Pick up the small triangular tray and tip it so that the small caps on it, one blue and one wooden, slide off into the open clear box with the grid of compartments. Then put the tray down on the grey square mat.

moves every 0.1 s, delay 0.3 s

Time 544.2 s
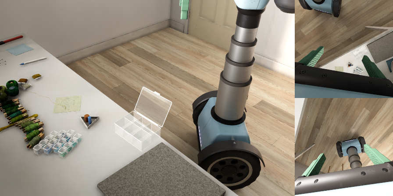C537 R513588574500600500506500600110e540543642 L530589485499600500495500400110e595538447

hold
L499500499
L497501497500499502500
L492501494500498504500
L486502489500498506500e503503498
L481502483499497509500e505504498
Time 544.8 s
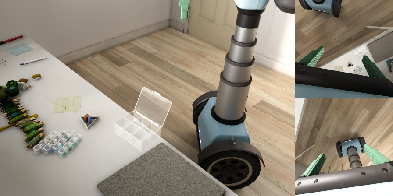C537 R513588574500600500506500600110e540543642 L530589485499600500495500400110e595538447

L476502478499496512500e507508496
L472502472498496515500e508511495
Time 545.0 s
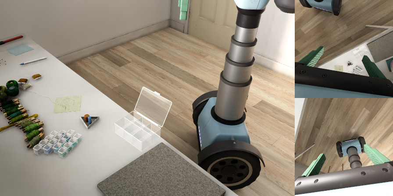C537 R513588574500600500506500600110e540543642 L529590483496600500496500400110e595539446

L468501466497495517500e507513495
L465501461496495518500e507514495
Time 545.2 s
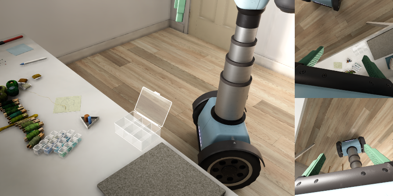C537 R513588574500600500506500600110e540543642 L525590480490600499498499400110e596540446

L463501456494495519500e505516495
L463500451492496520500e506521494
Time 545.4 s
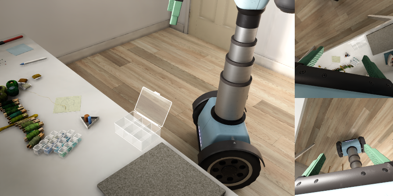C537 R513588574500600500506500600110e540543642 L519590474480598498501498400110e598542445

L463499448490497521500e504522495
L464499446488498522500e504525495
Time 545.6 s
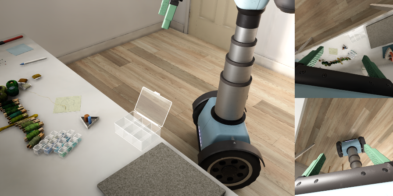C537 R513588574500600500506500600110e540543642 L511591466467594495506496400110e599545444

L465499447485500521500e502525496
L465499450483502520500e497526497
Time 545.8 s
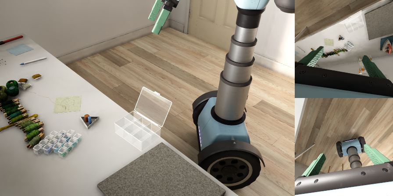C537 R513588574500600500506500600110e540543642 L503591456455588488510492401110e600549442

L466500454480504518500e494525499
L466499462477506517500e491524500
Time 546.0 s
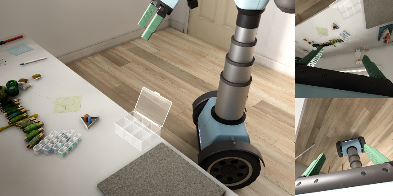C537 R513588574500600500506500600110e540543642 L496590444442579481513486402110e601554441

Re500500499 L466500472475509515500e489523501
L465500484473512513500e485521502
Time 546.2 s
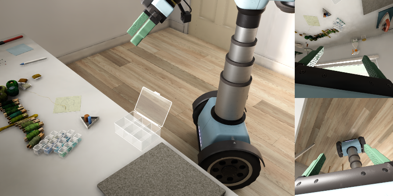C537 R513588574500600500506500600110e539543643 L489590433431567473514476404110e601560441

L462499497470516512500e481520504
L461502511468519509500e478519506
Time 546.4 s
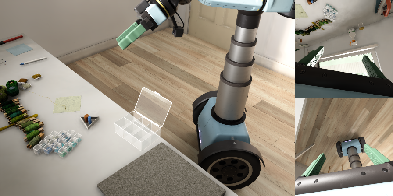C537 R513588574500600500506500600110e540543643 L481590425422553466514462408110e599565441

L462503523467521506500e477518508
L462505535466524504500e473512509
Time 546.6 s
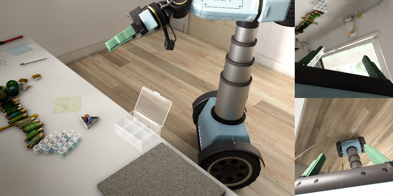C537 R513588574500600500506500600110e539543642 L474590420415539464511447416110e596570441

L464509545465526502500e472508510
L467512552464527500500
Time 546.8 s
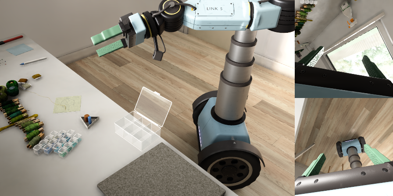C537 R513588574500600500506500600110e540543642 L466591422408525469505429429110e591574443

L473516555463528497500
L478519554463528496500
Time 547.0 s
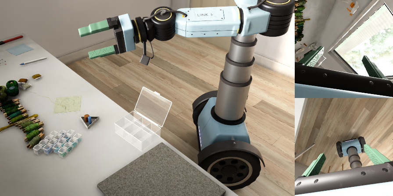C537 R513588574500600500506500600110e540543642 L458592429403516480496414449110e585577445

L484522550463528494500e473494513
L489526543464526492500
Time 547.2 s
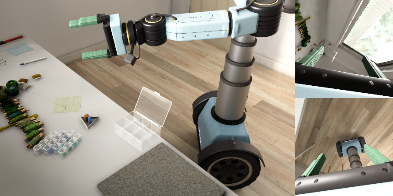C537 R513588574500600500506500600110e540543642 L451595440401513496489404475110e579578447

L495527532464524490500
L499525522464522490500
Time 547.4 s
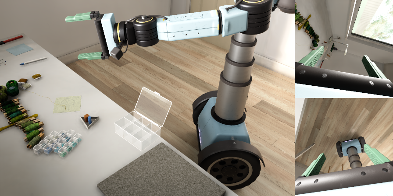C537 R513588574500600500506500600110e540543642 L446599451402517512484401506110e573577450

L502522511466520489500
L504519500467518488500
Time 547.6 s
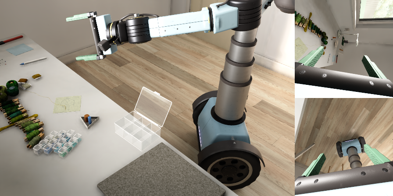C537 R513588574500600500506500600110e540543642 L444604461407528525482408535110e568576453

L505514491469515488500
L506509485472511489500
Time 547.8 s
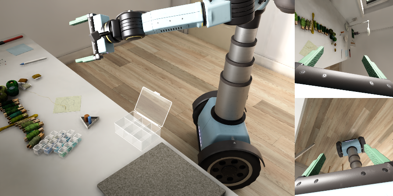C537 R513588574500600500506500600110e540543642 L443610466415542531484423561110e563573455

L507504481474509490500
L507500478477507491500
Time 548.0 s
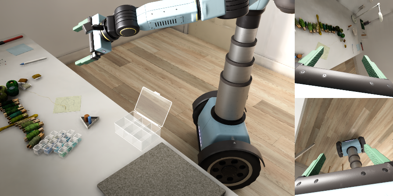C537 R513588574500600500506500600110e540543642 L444614467423556530488442580110e559570458

L506497479480505492500
L505495480484503493500
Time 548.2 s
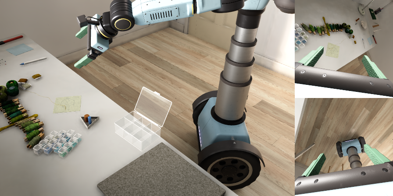C537 R513588574500600500506500600110e540543642 L445616464430568523492461592110e557567460

L504494484487502494500
L503495488491501496500
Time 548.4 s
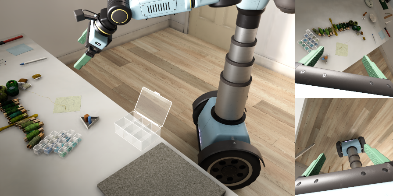C537 R513588574500600500506500600110e540543642 L447617459436576514495478597110e555564462

L502497493495501498500
hold
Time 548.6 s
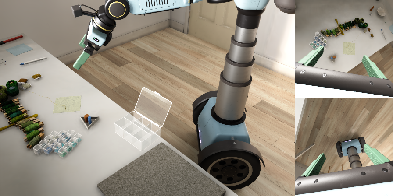C537 R513588574500600500506500600110e540543642 L448615455441580506497491600110e554562463

hold
hold
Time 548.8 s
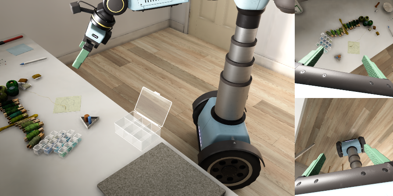C537 R513588574500600500506500600110e540543642 L449614452443582500498498600110e553560464

hold
hold
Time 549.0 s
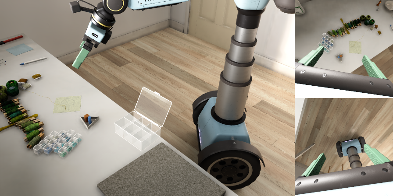C537 R513588574500600500506500600110e540543642 L449614451444583499498500600110e553560464

R500502500 L500503500
R500507500e500506500 L500507500e499503501
R500513500e500513500 L500513500e499510501
R500518500e500518500 L500518500e500517501
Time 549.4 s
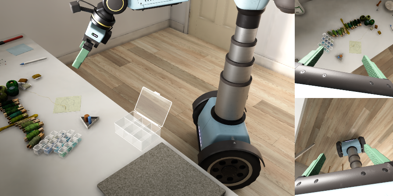C537 R513588574500600500506500600110e540543642 L449614451444583499498500600110e553560464

R500522500e500521500 L500522500e500522500
R500526500e499524501 L500526500e500524500
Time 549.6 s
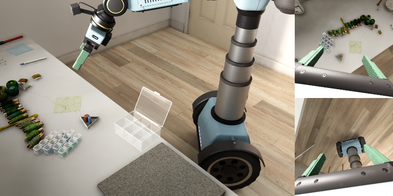C537 R513590574500600500506500600110e539544642 L449616451444583499498500600110e553561464

R500525500e499523501 L500526500e499523500
R500521500e500520500 L500520499e500520500
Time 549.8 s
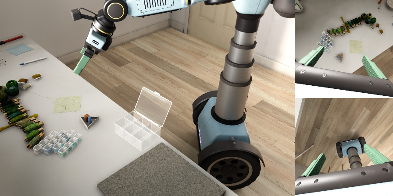C537 R513594574500600500506500600110e540548642 L449621451444583499498500600110e553564465

R500521500e500521500 L500520500e500521500
R500520500e500521500 L500520500e500521500
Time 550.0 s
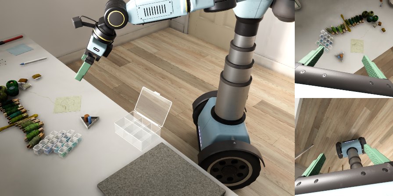C537 R513600574500600500506500600110e539554643 L449627451444583499498500600110e553569465

R500520500e500520500 L500521500e500520500
R500519500e500520500 L500520500e500520500
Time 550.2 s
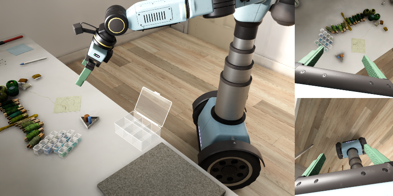C537 R513605574500600500506500600110e539558643 L449631451444583499498500600110e553574465

R500520500e500520500 L500520500e500520500
R500520500e500520500 L500520500e500520500
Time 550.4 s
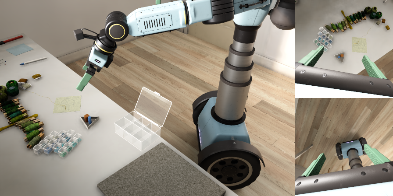C537 R513609574500600500506500600110e539563643 L449635451444583499498500600110e553578465

R500521500e500520500 L500521500e500520500
R500520500e500520500 L500519500e500520500
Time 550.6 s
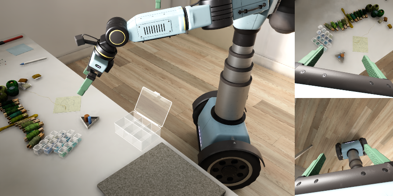C537 R513613574500600500506500600110e539567643 L449640451444583499498500600110e553583465

R500520500e500520500 L500519500e500520500
R500519500e500520500 L500520500e500520500
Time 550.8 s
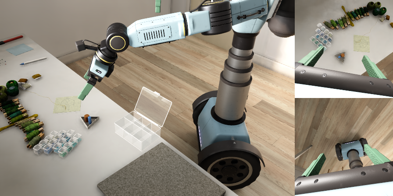C537 R513618574500600500506500600110e539571643 L449644451444583499498500600110e553587465

R500519500e500520500 L500520500e500520500
R500520500e500520500 L500520500e500520500
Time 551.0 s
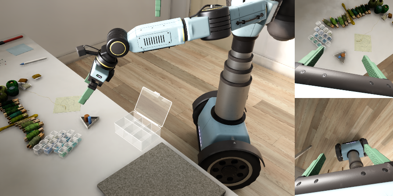C537 R513622574500600500506500600110e539576643 L449648451444583499498500600110e553591465

R500520500e500520500 L500520500e500520500
R500519500e500519500 L500519500e500520500
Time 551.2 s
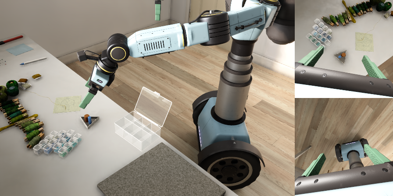C537 R513626574500600500506500600110e539580643 L449653451444583499498500600110e553596465

R500518500e500519500 L500518500e500519500
R500517500e501518499 L500517500e500518500
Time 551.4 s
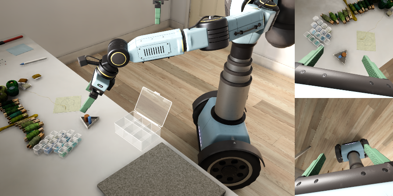C537 R513631574500600500506500600110e539584643 L449657451444583499498500600110e553600465

R500514500e501516499 L500513500e500516500
R500508500e501510499 L500508500e500510500
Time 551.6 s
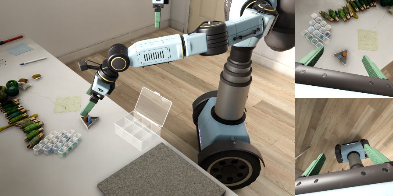C537 R513635574500600500506500600110e539588643 L449661451444583499498500600110e553604465

L500502500e500503500
hold
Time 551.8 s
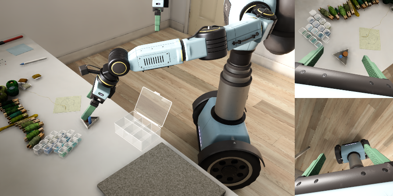C537 R513638574500600500506500600110e539592643 L449665451444583499498500600110e553608465

hold
hold
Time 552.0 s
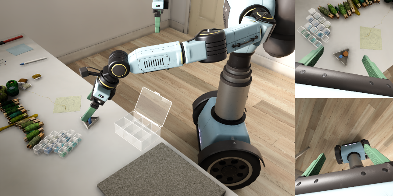C537 R513639574500600500506500600110e540595642 L449666451444583499498500600110e553611465

hold
L501514497499499500476
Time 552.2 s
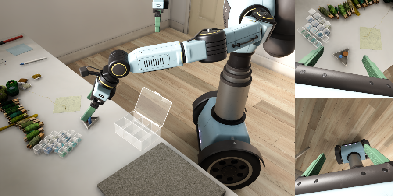C537 R513639574500600500506500600110e540595642 L449666451444583499498500600110e553611465

L501526495499498500500
L500529495500498499500
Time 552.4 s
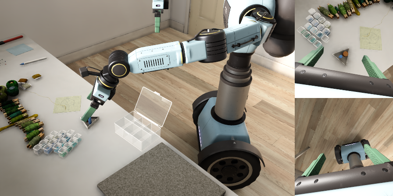C537 R513639574500600500506500600110e540595642 L449666451444583499498500600110e553611465

L498524497
L498519499500499500500
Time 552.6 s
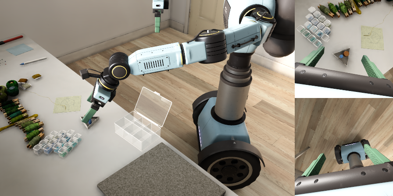C537 R513639574500600500506500600110e540595643 L449670450444583498497501600099e553611465

L498514500
L499507500
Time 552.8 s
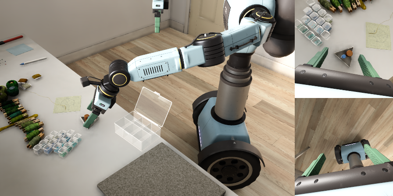C537 R513640574500600500506500600110e540595643 L449675449445583498496500600086e552615465

L500503500
hold
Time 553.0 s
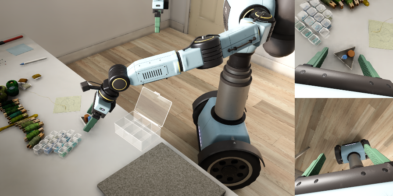C537 R513640574500600500506500600110e540595643 L449679449445583497495500600086e550617466

hold
L499500499500500500486
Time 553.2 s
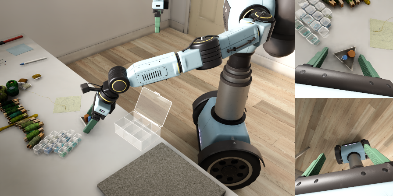C537 R513640574500600500506500600110e540595643 L449680449444583497495500600086e550618467

L499500498500500500469
hold
hold
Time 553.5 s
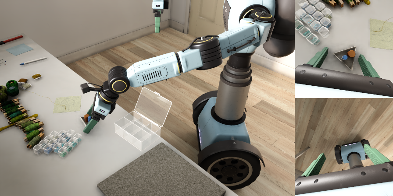C537 R513640574500600500506500600110e540595643 L449680449444583497495500600086e550618467

hold
L500497500
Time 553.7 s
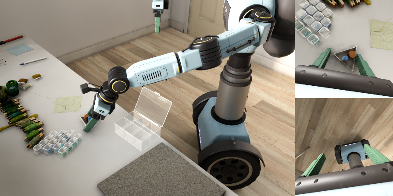C537 R513640574500600500506500600110e540595643 L448680449444583497495500600064e550619467

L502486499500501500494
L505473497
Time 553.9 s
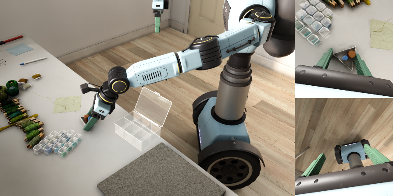C537 R513640574500600500506500600110e540595643 L448680449444583497495500600060e550619467

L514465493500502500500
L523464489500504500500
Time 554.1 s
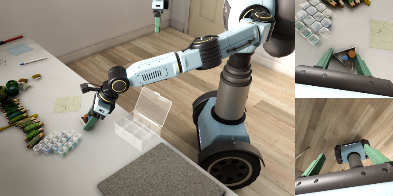C537 R513640574500600500506500600110e540595643 L448679449444583497496500600060e550618467

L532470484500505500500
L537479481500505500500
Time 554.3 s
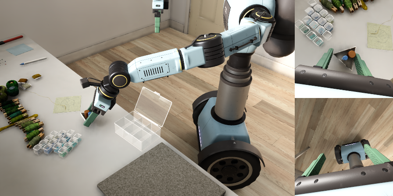C537 R513640574500600500506500600110e540595643 L450672448444583498497500600060e552615465

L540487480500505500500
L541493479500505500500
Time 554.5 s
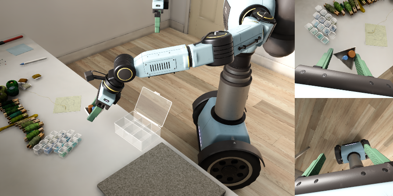C537 R513640574500600500506500600110e540595643 L456665445444583499500500600060e557611460

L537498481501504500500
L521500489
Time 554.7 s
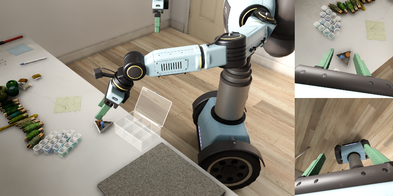C537 R513640574500600500506500600110e540595643 L464661441444583501503501600054e566609454

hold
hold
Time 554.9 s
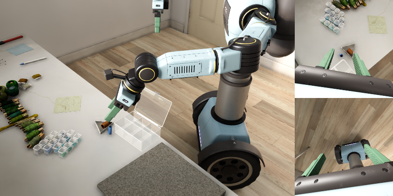C537 R513640574500600500506500600110e540595643 L473660436444583503507501600054e575610449

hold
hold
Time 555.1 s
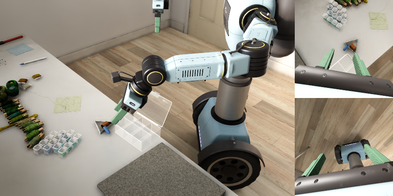C537 R513640574500600500506500600110e540595643 L476660435444583504508500600054e580611446

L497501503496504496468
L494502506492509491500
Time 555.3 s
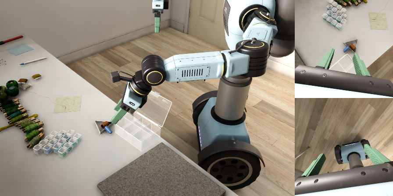C537 R513640574500600500506500600110e540595643 L476660435444583504508500600054e580611446

L493504508491511489500
L493506507491510489500
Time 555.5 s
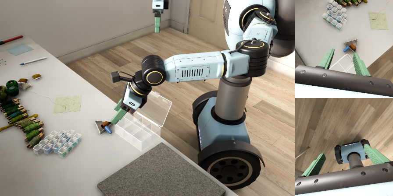C537 R513640574500600500506500600110e540595643 L476660435444583504508500600054e580611446

L494508506490510490500
L494508506490510490500
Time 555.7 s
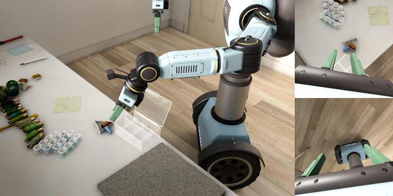C537 R513640574500600500506500600110e540595643 L474660437451587503516506598031e576610448

L496509504490510489500
L496510504491510489500
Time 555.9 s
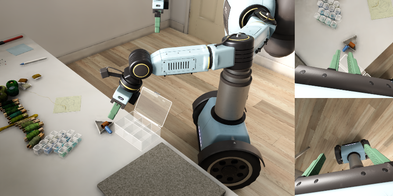C537 R513640574500600500506500600110e540595643 L473662438458591500524511596022e570609451

L496511504491510490500
L497511503491510490500
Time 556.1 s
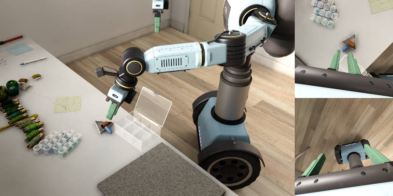C537 R513640574500600500506500600110e540595643 L472664439465594496533516593022e565608454

L498511502490511489500
L499511501491510490500
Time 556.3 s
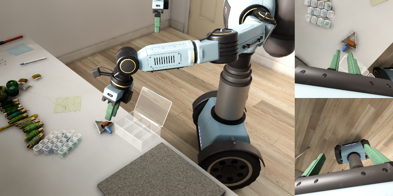C537 R513640574500600500506500600110e540595643 L471666440472596492541519589022e560608458

L499507501494506494500
hold
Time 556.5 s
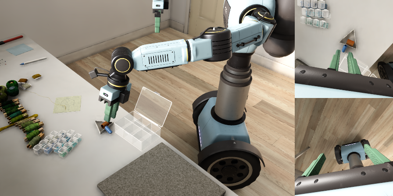C537 R513640574500600500506500600110e540595643 L470668440479597488549521584022e556608462

L500500500
hold
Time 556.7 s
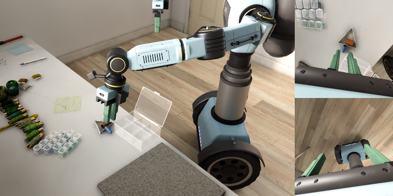C537 R513640574500600500506500600110e540595642 L470670441484597483557523579022e552609466

L500501499
L499509498
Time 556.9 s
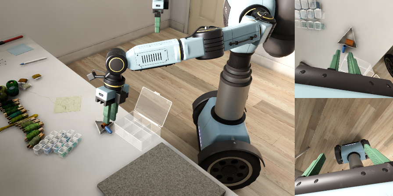C537 R513640574500600500506500600110e540595643 L470671441485597482557523579022e551609467

L497517496
L497518496
L497515497
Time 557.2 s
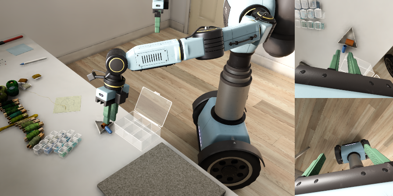C537 R513640574500600500506500600110e540595643 L470671440485597482557523579022e551610467

L498512498
L499509498
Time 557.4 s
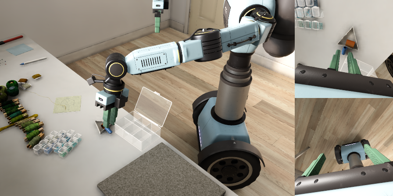C537 R513640574500600500506500600110e540595643 L469675440485597482557523579022e550612468

L499505499
L500502500501500500500
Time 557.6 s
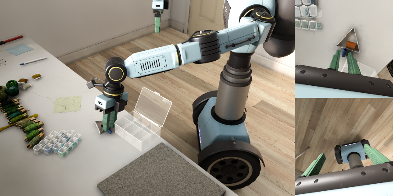C537 R513640574500600500506500600110e540595643 L469678439485597482557523579022e548614469

hold
L500500500500500500500
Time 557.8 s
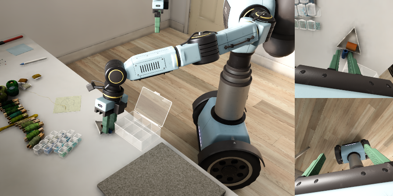C537 R513640574500600500506500600110e540595643 L469680439485597482557523579022e548615470

L500500500500500500487
hold
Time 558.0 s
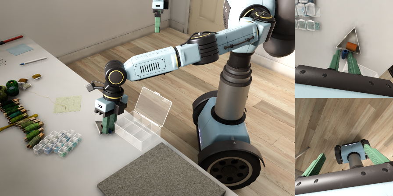C537 R513640574500600500506500600110e540595643 L469680439485597483557523579022e548616470

L500500500
hold
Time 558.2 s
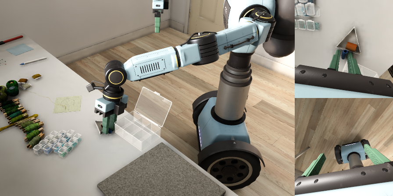C537 R513640574500600500506500600110e540595643 L469680439485597483557523579021e548616470

L499498500
L498491501500500500497
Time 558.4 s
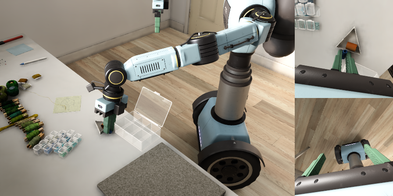C537 R513640574500600500506500600110e540595643 L469680439485597483557523579012e548616470

L496483503500499501497
L492481508503497505504
L488484512507495509500
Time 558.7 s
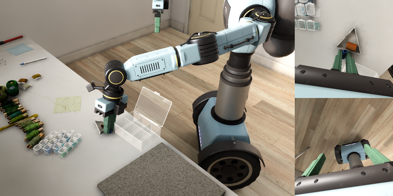C537 R513640574500600500506500600110e540595643 L469680439485597483557523579012e547616470

L485492514510494511500
L484499514510493512500
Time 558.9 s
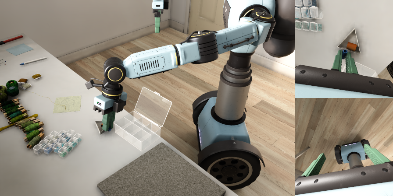C537 R513640574500600500506500600110e540595643 L468676439485597483557523579012e547614470

L486506512508494510500
L489510509505496507500
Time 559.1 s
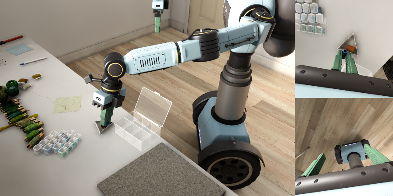C537 R513640574500600500506500600110e540595643 L465673442479597487552523582012e548613469

L493511507503498504500
L496509504
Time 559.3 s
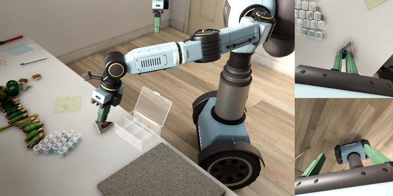C537 R513640574500600500506500600110e540595643 L462673445471596493546520586012e550613468

L499505501
hold
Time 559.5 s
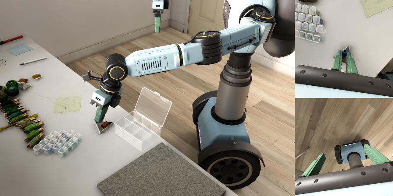C537 R513640574500600500506500600110e540595643 L460675447466594495542519589012e550614467

L500500500
hold
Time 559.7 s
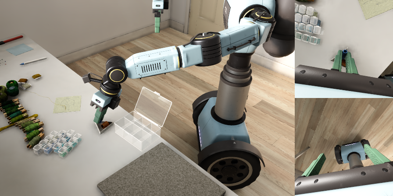C537 R513640574500600500506500600110e540595643 L459677448465594496541519589012e550615467

L500500500500500500510
L500500500500500499507
hold
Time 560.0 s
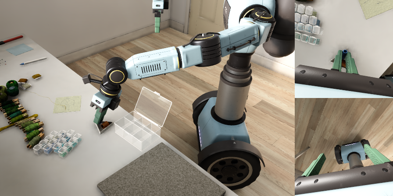C537 R513640574500600500506500600110e540595643 L459677448465594496542519589012e550616468

hold
L500499500
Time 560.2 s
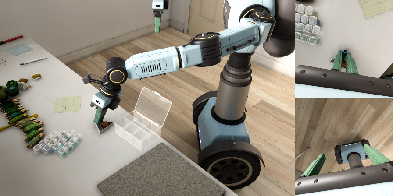C537 R513640574500600500506500600110e540595643 L459677448465594496542519589018e550616468

L501492500
L502484500
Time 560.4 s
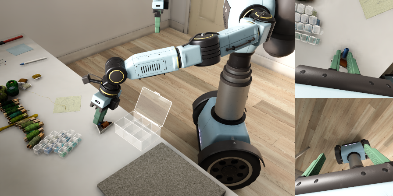C537 R513640574500600500506500600110e540595643 L459677448466594496542519589019e549616468

L506477500
L509476499
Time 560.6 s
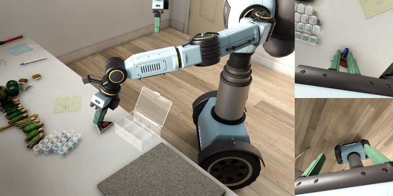C537 R513640574500600500506500600110e540595643 L459677448466594496542519589019e549616468

L507484499
L503495500500500500500
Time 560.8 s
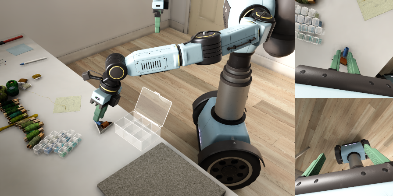C537 R513640574500600500506500600110e540595643 L459672448466594496542519589019e550614467

hold
hold
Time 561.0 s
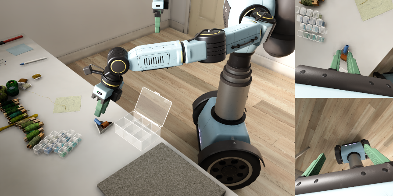C537 R513640574500600500506500600110e540595643 L461667448466594496542519589019e552611465

L500500500496507498540
L500500500492513496540
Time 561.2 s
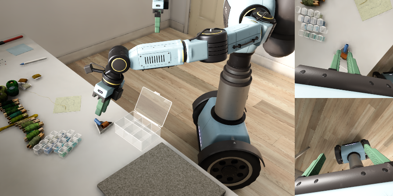C537 R513640574500600500506500600110e540595643 L461667448466594496542519589019e553610464

L501500501491516496540e495495505
L501500500491516496535
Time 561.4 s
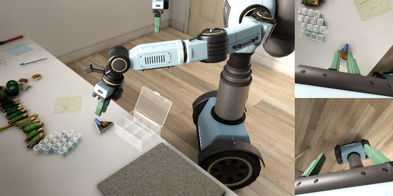C537 R513640574500600500506500600110e540595643 L462667448466594496543519588019e553610464

L501499500491516496500
L501500500490516495500
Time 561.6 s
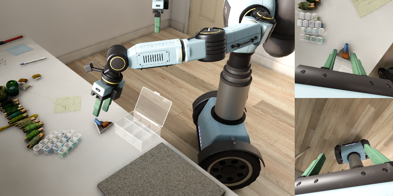C537 R513640574500600500506500600110e540595643 L462667448468595493553523581047e552610465

L501499500490516495500
L501499500491515495500
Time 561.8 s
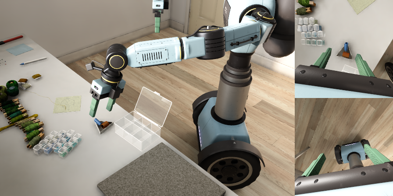C537 R513640574500600500506500600110e540595643 L462667448470595491563527573075e552609466

L500500500491515495500
L500500500491516496500
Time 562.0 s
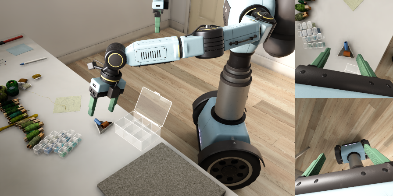C537 R513640574500600500506500600110e540595643 L462667448472595487572530562075e551609467

L500499500491516496500
L501499499491515496500
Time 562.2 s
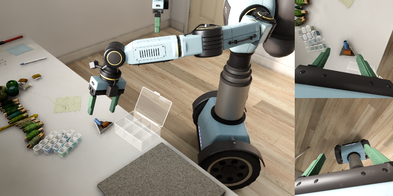C537 R513640574500600500506500600110e540595643 L462667448474595484580530552075e550608468

L500499501491516495500
L500499500491516495500
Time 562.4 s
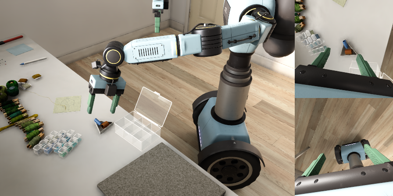C537 R513640574500600500506500600110e540595643 L462667448475595481586531539075e550608468

L500499500491516496500
L501499500490515496500
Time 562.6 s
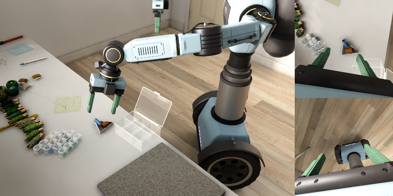C537 R513640574500600500506500600110e540595643 L462667448475594477591530527075e550607469

L501499499490515495500
L500499500491516495500
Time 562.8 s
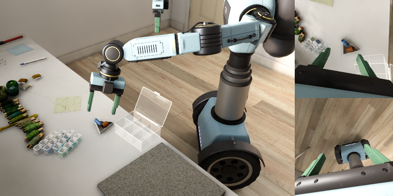C537 R513640574500600500506500600110e540595643 L462666448476593474595528514075e549607469

L499499500491516496500
L500499500491515496500
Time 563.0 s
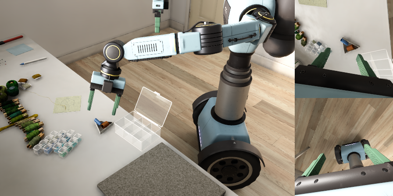C537 R513640574500600500506500600110e540595643 L463666448475592470597526501075e550606469

L500499501491516495500
L499499501491516495500
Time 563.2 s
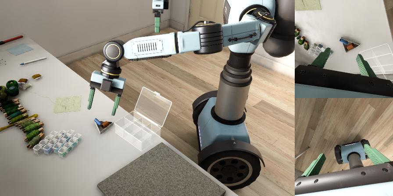C537 R513640574500600500506500600110e540595643 L462666448475591466597522487075e550606469

L499499500491515496500
L500499500491515496500
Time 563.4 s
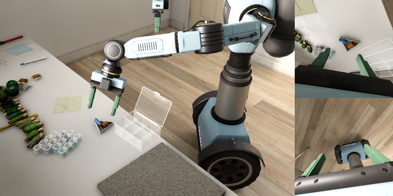C537 R513640574500600500506500600110e540595643 L462666448474589463595518475075e550605468

L500500500491516496500
L499500500491515496500
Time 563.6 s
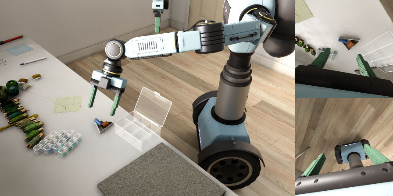C537 R513640574500600500506500600110e540595643 L462665448472588460592512462075e551605468

L499500500494509497500
L500500500
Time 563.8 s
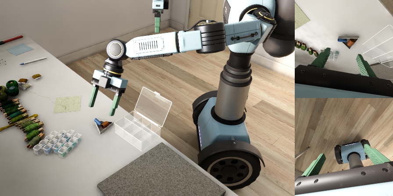C537 R513640574500600500506500600110e540595643 L462665448470586458587507452075e551604467

hold
hold
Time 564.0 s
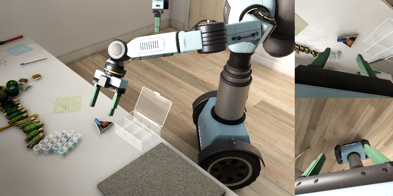C537 R513640574500600500506500600110e540595643 L462665448468584456582501442075e552604467

L498514497501500500500
L496527495
L496530495
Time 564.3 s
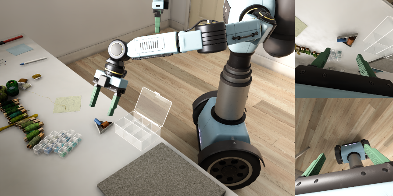C537 R513640574500600500506500600110e540595643 L462665448468584455581500442075e552604467

L497524497500500500500
L498518497
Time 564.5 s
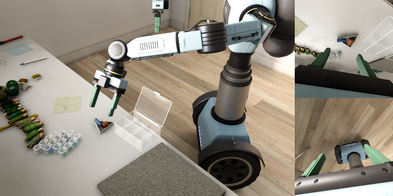C537 R513639574500600500506500600110e540595643 L462667448468584456581500442075e552605467

L498515498
L499508498
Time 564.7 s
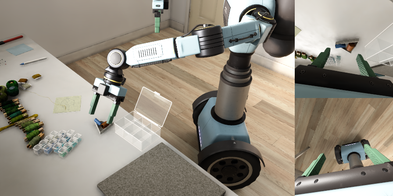C537 R513640574500600500506500600110e540595643 L461674446468584456581500442075e550609468

hold
hold
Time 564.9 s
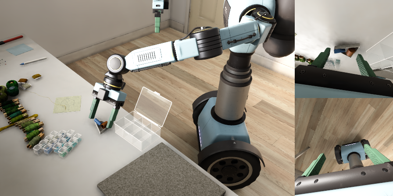C537 R513640574500600500506500600110e540595643 L460678446468584456581500442075e549611469

hold
L500500500500500500479
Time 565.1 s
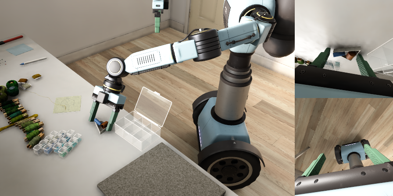C537 R513640574500600500506500600110e540595643 L460680445468584456581500442075e549612469

hold
hold
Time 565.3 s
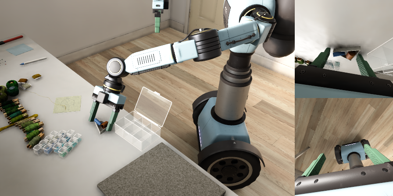C537 R513640574500600500506500600110e540595643 L460680445468584456581500442075e549612469

hold
hold
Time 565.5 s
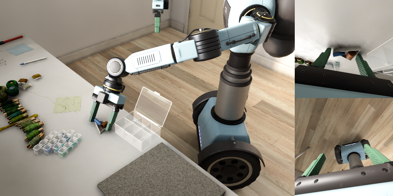C537 R513640574500600500506500600110e540595643 L460680445468584456581500442064e549612469

L500500500500500500493
L500495500500498500504
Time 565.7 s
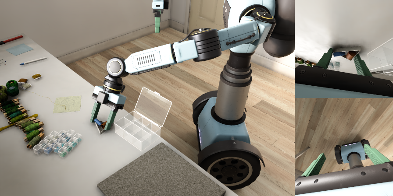C537 R513640574500600500506500600110e540595643 L460680445468584456581500442060e549612469

L501487499500493500500
L503481499500489500500
L504481499500485500500
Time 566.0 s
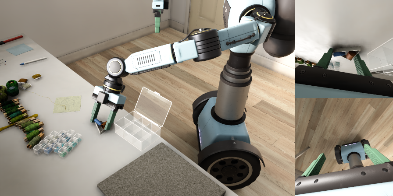C537 R513640574500600500506500600110e540595643 L460680445468584456582500442060e549612469

L506483498500483500500
L507484497500482500500
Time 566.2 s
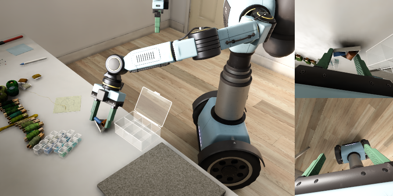C537 R513640574500600500506500600110e540595643 L460676445471584454585500447060e548611470

L510485497500482499500
L512486496499482499500
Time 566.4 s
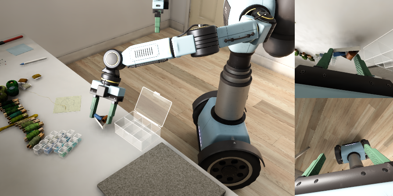C537 R513640574500600500506500600110e540595643 L461673445477584451591501458060e547609471

L514489496499483500500
L516492495500483500500e500501500
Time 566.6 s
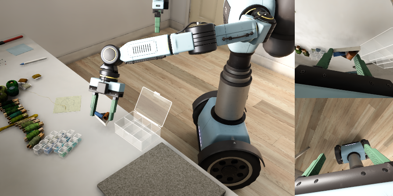C537 R513640574500600500506500600110e540595642 L463669444483584449595501470060e546608473

L518495495500482500500e499504499
L519499495500482500500
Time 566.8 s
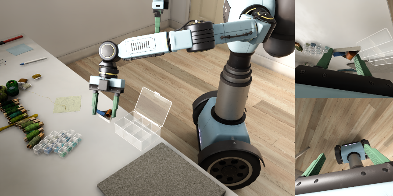C537 R513640574500600500506500600110e540595642 L466666443491584446599500483060e544608475

L519501495500482500500
L519503495500482500500
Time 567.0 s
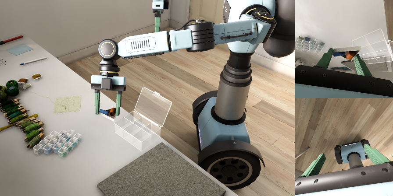C537 R513640574500600500506500600110e540595643 L470665442498584446600500496060e544607475

L518505495500483499500
L518507496500483499500
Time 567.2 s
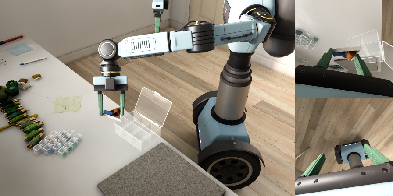C537 R513640574500600500506500600110e540595643 L474665441505584446600500509060e545608475

L513506498500486500500
L506503499
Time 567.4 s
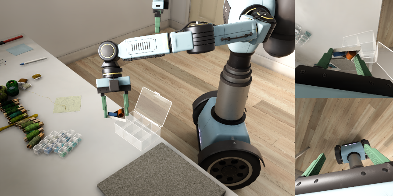C537 R513640574500600500506500600110e540595643 L478665440512584447597500522060e545609475

hold
hold
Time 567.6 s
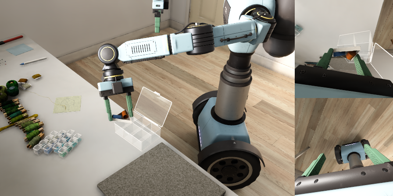C537 R513640574500600500506500600110e540595643 L481667440519584449594500534060e544610475

hold
L500497500505501506500
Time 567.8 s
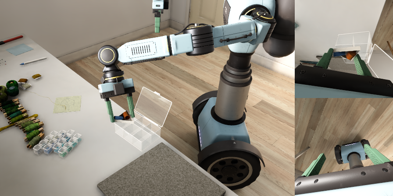C537 R513640574500600500506500600110e540595643 L482667439520584450593500537060e544610475

L500495500509503511500
L502494500512504514500
L501494501512504514500
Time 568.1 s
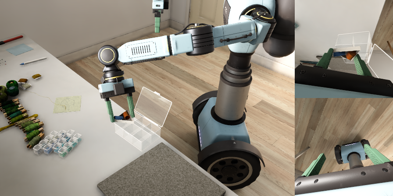C537 R513640574500600500506500600110e540595643 L482667439520584449593500537060e544610475

L501494501512503514500
L501495500512503514500
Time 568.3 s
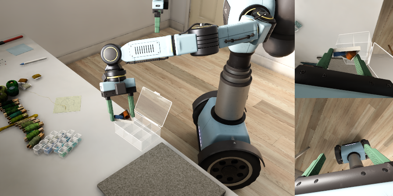C537 R513640574500600500506500600110e540595643 L482666439513588455593505535060e549608469

L502495499513504513500
L502495500513504513500
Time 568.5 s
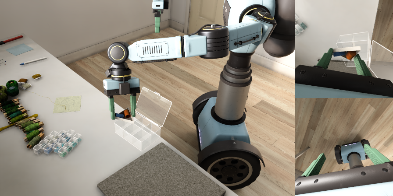C537 R513640574500600500506500600110e540595643 L482665440502593462594512533060e555607463

L503495499513504513500
L503496499513504513500
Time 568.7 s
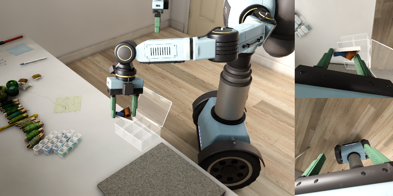C537 R513640574500600500506500600110e540595643 L483664440491595471593519533060e562607457

L503496498513503512500
L503496499513503512500
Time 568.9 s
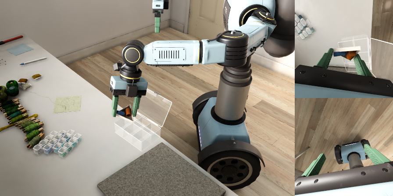C537 R513640574500600500506500600110e540595643 L483663440481596480592524532060e568608453

L503497498514504512500
L503497498514504512500
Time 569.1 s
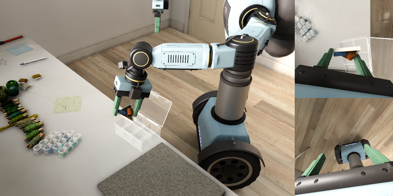C537 R513640574500600500506500600110e540595643 L484662439471595490590530532060e574610449

L503497497514504512500
L504498497514503512500
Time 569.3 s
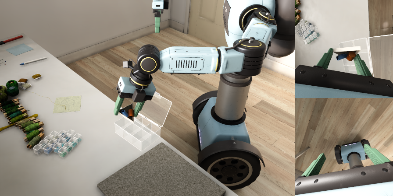C537 R513640574500600500506500600110e540595643 L484661439463593500588535533060e579611447

L504498496514503512500
L504499496514504511500
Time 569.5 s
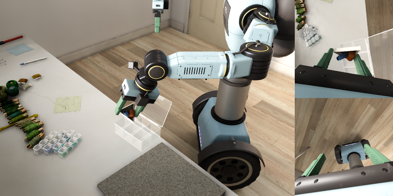C537 R513640574500600500506500600110e540595643 L485660438455589511585539534060e583613445

L504499496514503511500
L504499496515502511500
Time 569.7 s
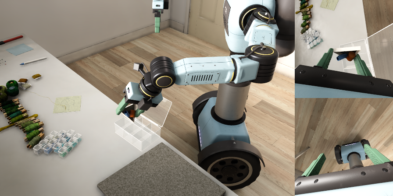C537 R513640574500600500506500600110e540595643 L486660438448583521583543536060e587615444

L504499496515501511500
L503500496515501511500
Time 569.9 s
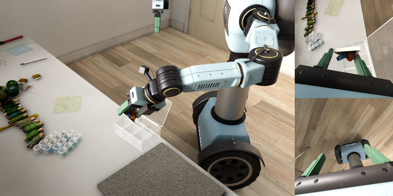C537 R513640574500600500506500600110e540595643 L487660437442575531580546539060e589616443

L504500496515501511500
L504500495515500511500
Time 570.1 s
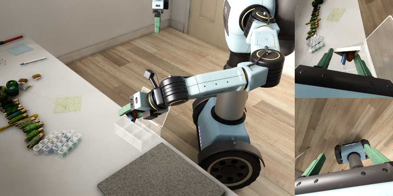C537 R513640574500600500506500600110e540595643 L488659436436566539577548543060e591618442

L504500495515500511500
L503500496515500511500
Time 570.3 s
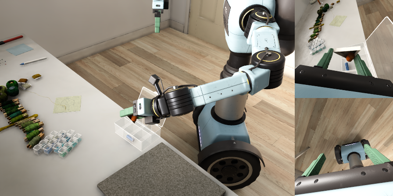C537 R513640574500600500506500600110e540595643 L488659435432556546573550547060e592619442

L503500496515500511500
L503500495516500511500
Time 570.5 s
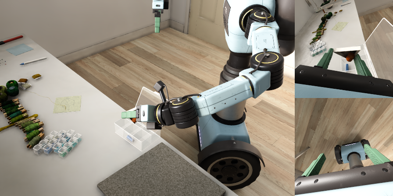C537 R513640574500600500506500600110e540595643 L489659434427545552569550553060e592620442

L504500495516500511500
L503501496514500510500
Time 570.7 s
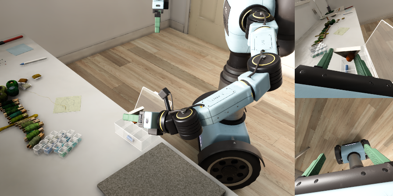C537 R513640574500600500506500600110e540595643 L490659433424533556565549558060e591621442

L502500497509499507500
hold
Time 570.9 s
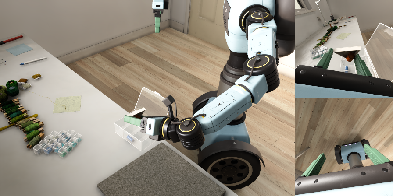C537 R513640574500600500506500600110e540595643 L491659432422520559561547564060e588624443

hold
hold
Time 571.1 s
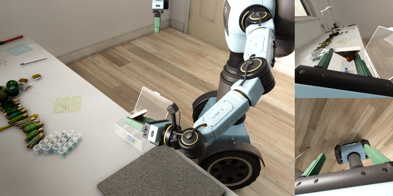C537 R513640574500600500506500600110e540595643 L491659431421508561557545568060e585627444

hold
hold
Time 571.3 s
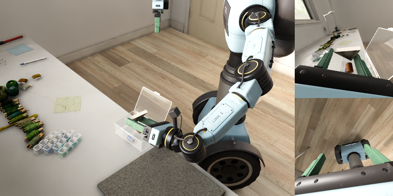C537 R513640574500600500506500600110e540595643 L492659431420504561556544570060e585628445

L502494495493501496500
L505489489486502493500
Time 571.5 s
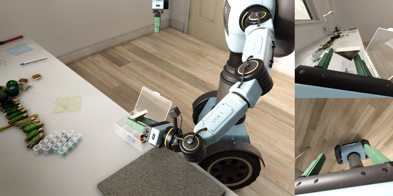C537 R513640574500600500506500600110e540595643 L492659431420504560556544570060e585628445

L507488485483502491500
L507492483483502491500
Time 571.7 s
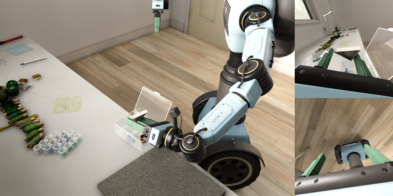C537 R513640574500600500506500600110e540595643 L492659431420504561556544570060e585628445

L507494482482502491500
L508495483483502491500
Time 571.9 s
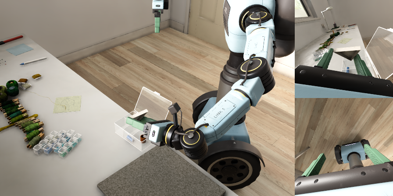C537 R513640574500600500506500600110e540595643 L493657428422514561559548565060e586625444

L508497483483502491500
L507498482483502491500
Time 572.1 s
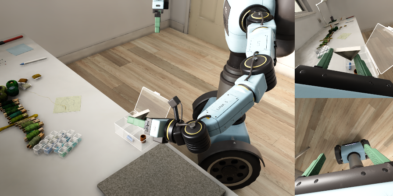C537 R513640574500600500506500600110e540595643 L494655425424527559563552558060e587623444

L507499482483502491500
L508500483483502491500
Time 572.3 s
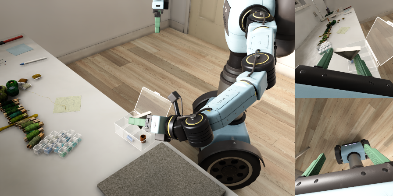C537 R513640574500600500506500600110e540595642 L496654421427539556568554550060e587621443

Re500501500 L508501483483502491500e498488501
L507501483482502491500
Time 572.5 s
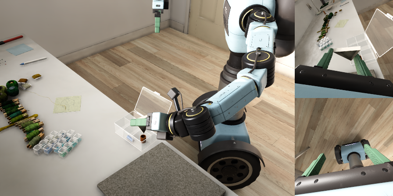C537 R513640574500600500506500600110e540595642 L498654417431551552572555542060e586619444

L507501483482502491500
L507503483483502491500
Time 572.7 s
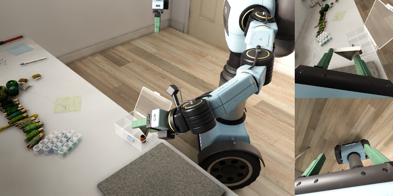C537 R513640574500600500506500600110e540595642 L499654414435561546576555534060e585617444

L507503483483501491500
L507503484483501491500
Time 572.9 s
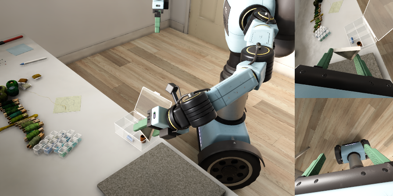C537 R513640574500600500506500600110e539595642 L501654410440571538580554526060e584615444

L508504484483502491500
L507506484483502491500
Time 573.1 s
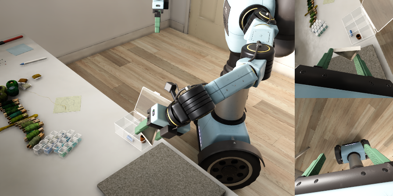C537 R513640574500600500506500600110e539595642 L503655406446579529584551518060e583613445

L506507485483502491500
L507507485483502492500
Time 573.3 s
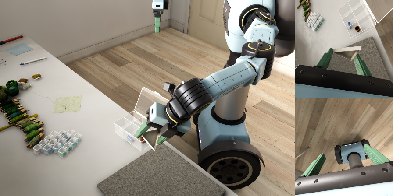C537 R513640574500600500506500600110e539595642 L504655403452585519587547511060e584612445

L507508485483502492500
L506509486483502491500
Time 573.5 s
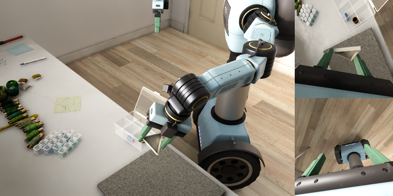C537 R513640574500600500506500600110e539595642 L506656400458590509591542504060e584611445

L505510488483502491500
L505511488483502491500
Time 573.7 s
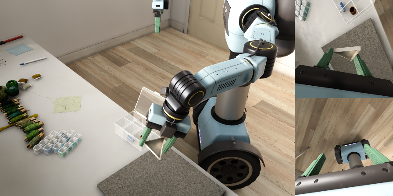C537 R513640574500600500506500600110e539595642 L507658396464593498593536497060e585611444

L506513488483501491500
L505514490483502491500
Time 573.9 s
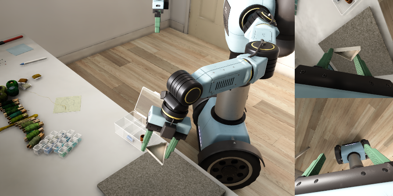C537 R513640574500600500506500600110e540595643 L509660393470594486595529492060e586611444

L505516491483502491500
L504517492484502492500
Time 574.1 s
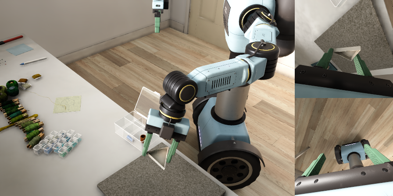C537 R513640574500600500506500600110e540595643 L510662391476594475597522487060e586612444

L503518494488501494500
L502519495492501496500
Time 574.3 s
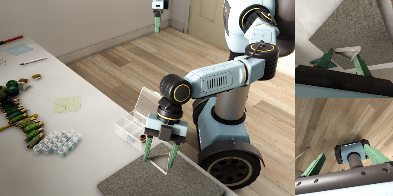C537 R513640574500600500506500600110e540595643 L511665388482591463598513484060e586613444

L501518497
L501515499
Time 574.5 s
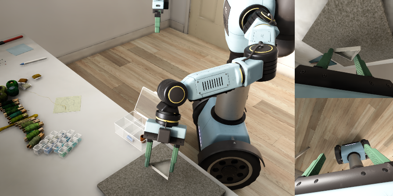C537 R513640574500600500506500600110e540595643 L512669386487587452598505481060e586614444

L501508500
hold
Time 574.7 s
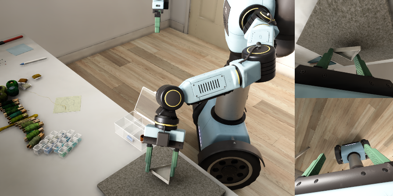C537 R513640574500600500506500600110e540595643 L512673385489584447598500481060e585614444

hold
L500500500500500500517
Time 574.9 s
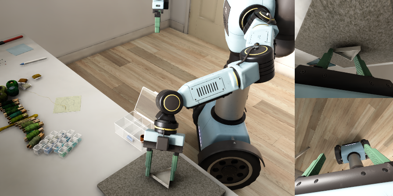C537 R513640574500600500506500600110e540595643 L512676385489584446598500480060e585615444

hold
hold
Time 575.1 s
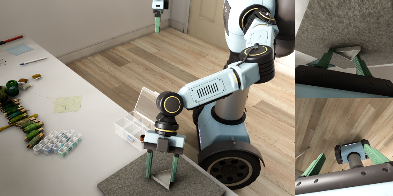C537 R513640574500600500506500600110e540595643 L513677385489584446598500480060e585615444

hold
L500497500
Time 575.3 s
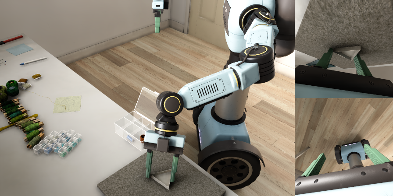C537 R513640574500600500506500600110e540595643 L512677385489584446598500480068e585615444

L500485501
L501471503
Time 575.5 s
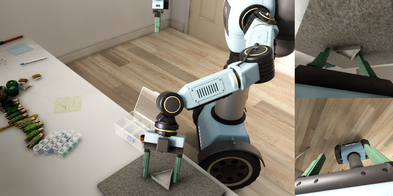C537 R513640574500600500506500600110e540595643 L513677385489584446598500480077e585615444

L504462507
L507459512
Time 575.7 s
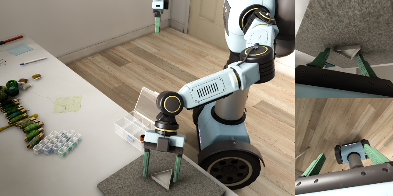C537 R513640574500600500506500600110e540595643 L513676385489584446598500480077e585615444

L510461517
L511467520
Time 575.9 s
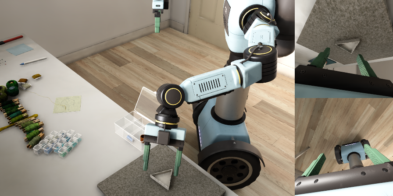C537 R513640574500600500506500600110e539595642 L513669386489584446598500480077e587614444

L508481513
L503494505
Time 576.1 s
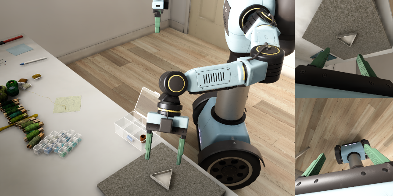C537 R513640574500600500506500600110e539595642 L515660389489584447598500480077e590614443

hold
hold
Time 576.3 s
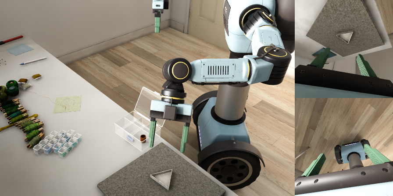C537 R513640574500600500506500600110e539595642 L517653393489584447598500480077e594615442

L500500500
hold
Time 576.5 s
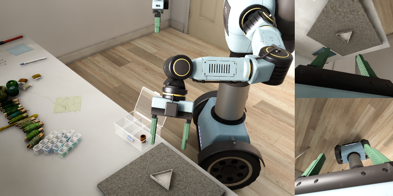C537 R513640574500600500506500600110e539595642 L517653394489584447598500480077e595615442

hold
hold
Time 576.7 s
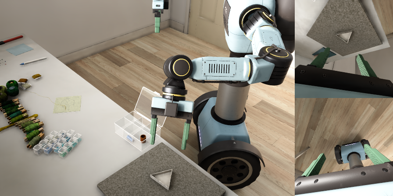C537 R513640574500600500506500600110e539595642 L517653394489584447598500480077e595615442

hold
hold
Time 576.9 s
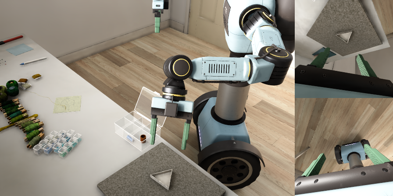C537 R513640574500600500506500600110e539595642 L517653394489584447598500480077e595615442

hold
hold
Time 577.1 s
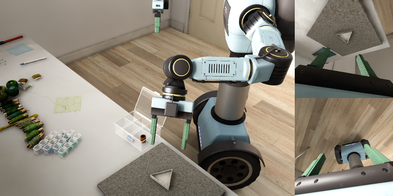C537 R513640574500600500506500600110e539595642 L517653394489584447598500480077e595615442

done
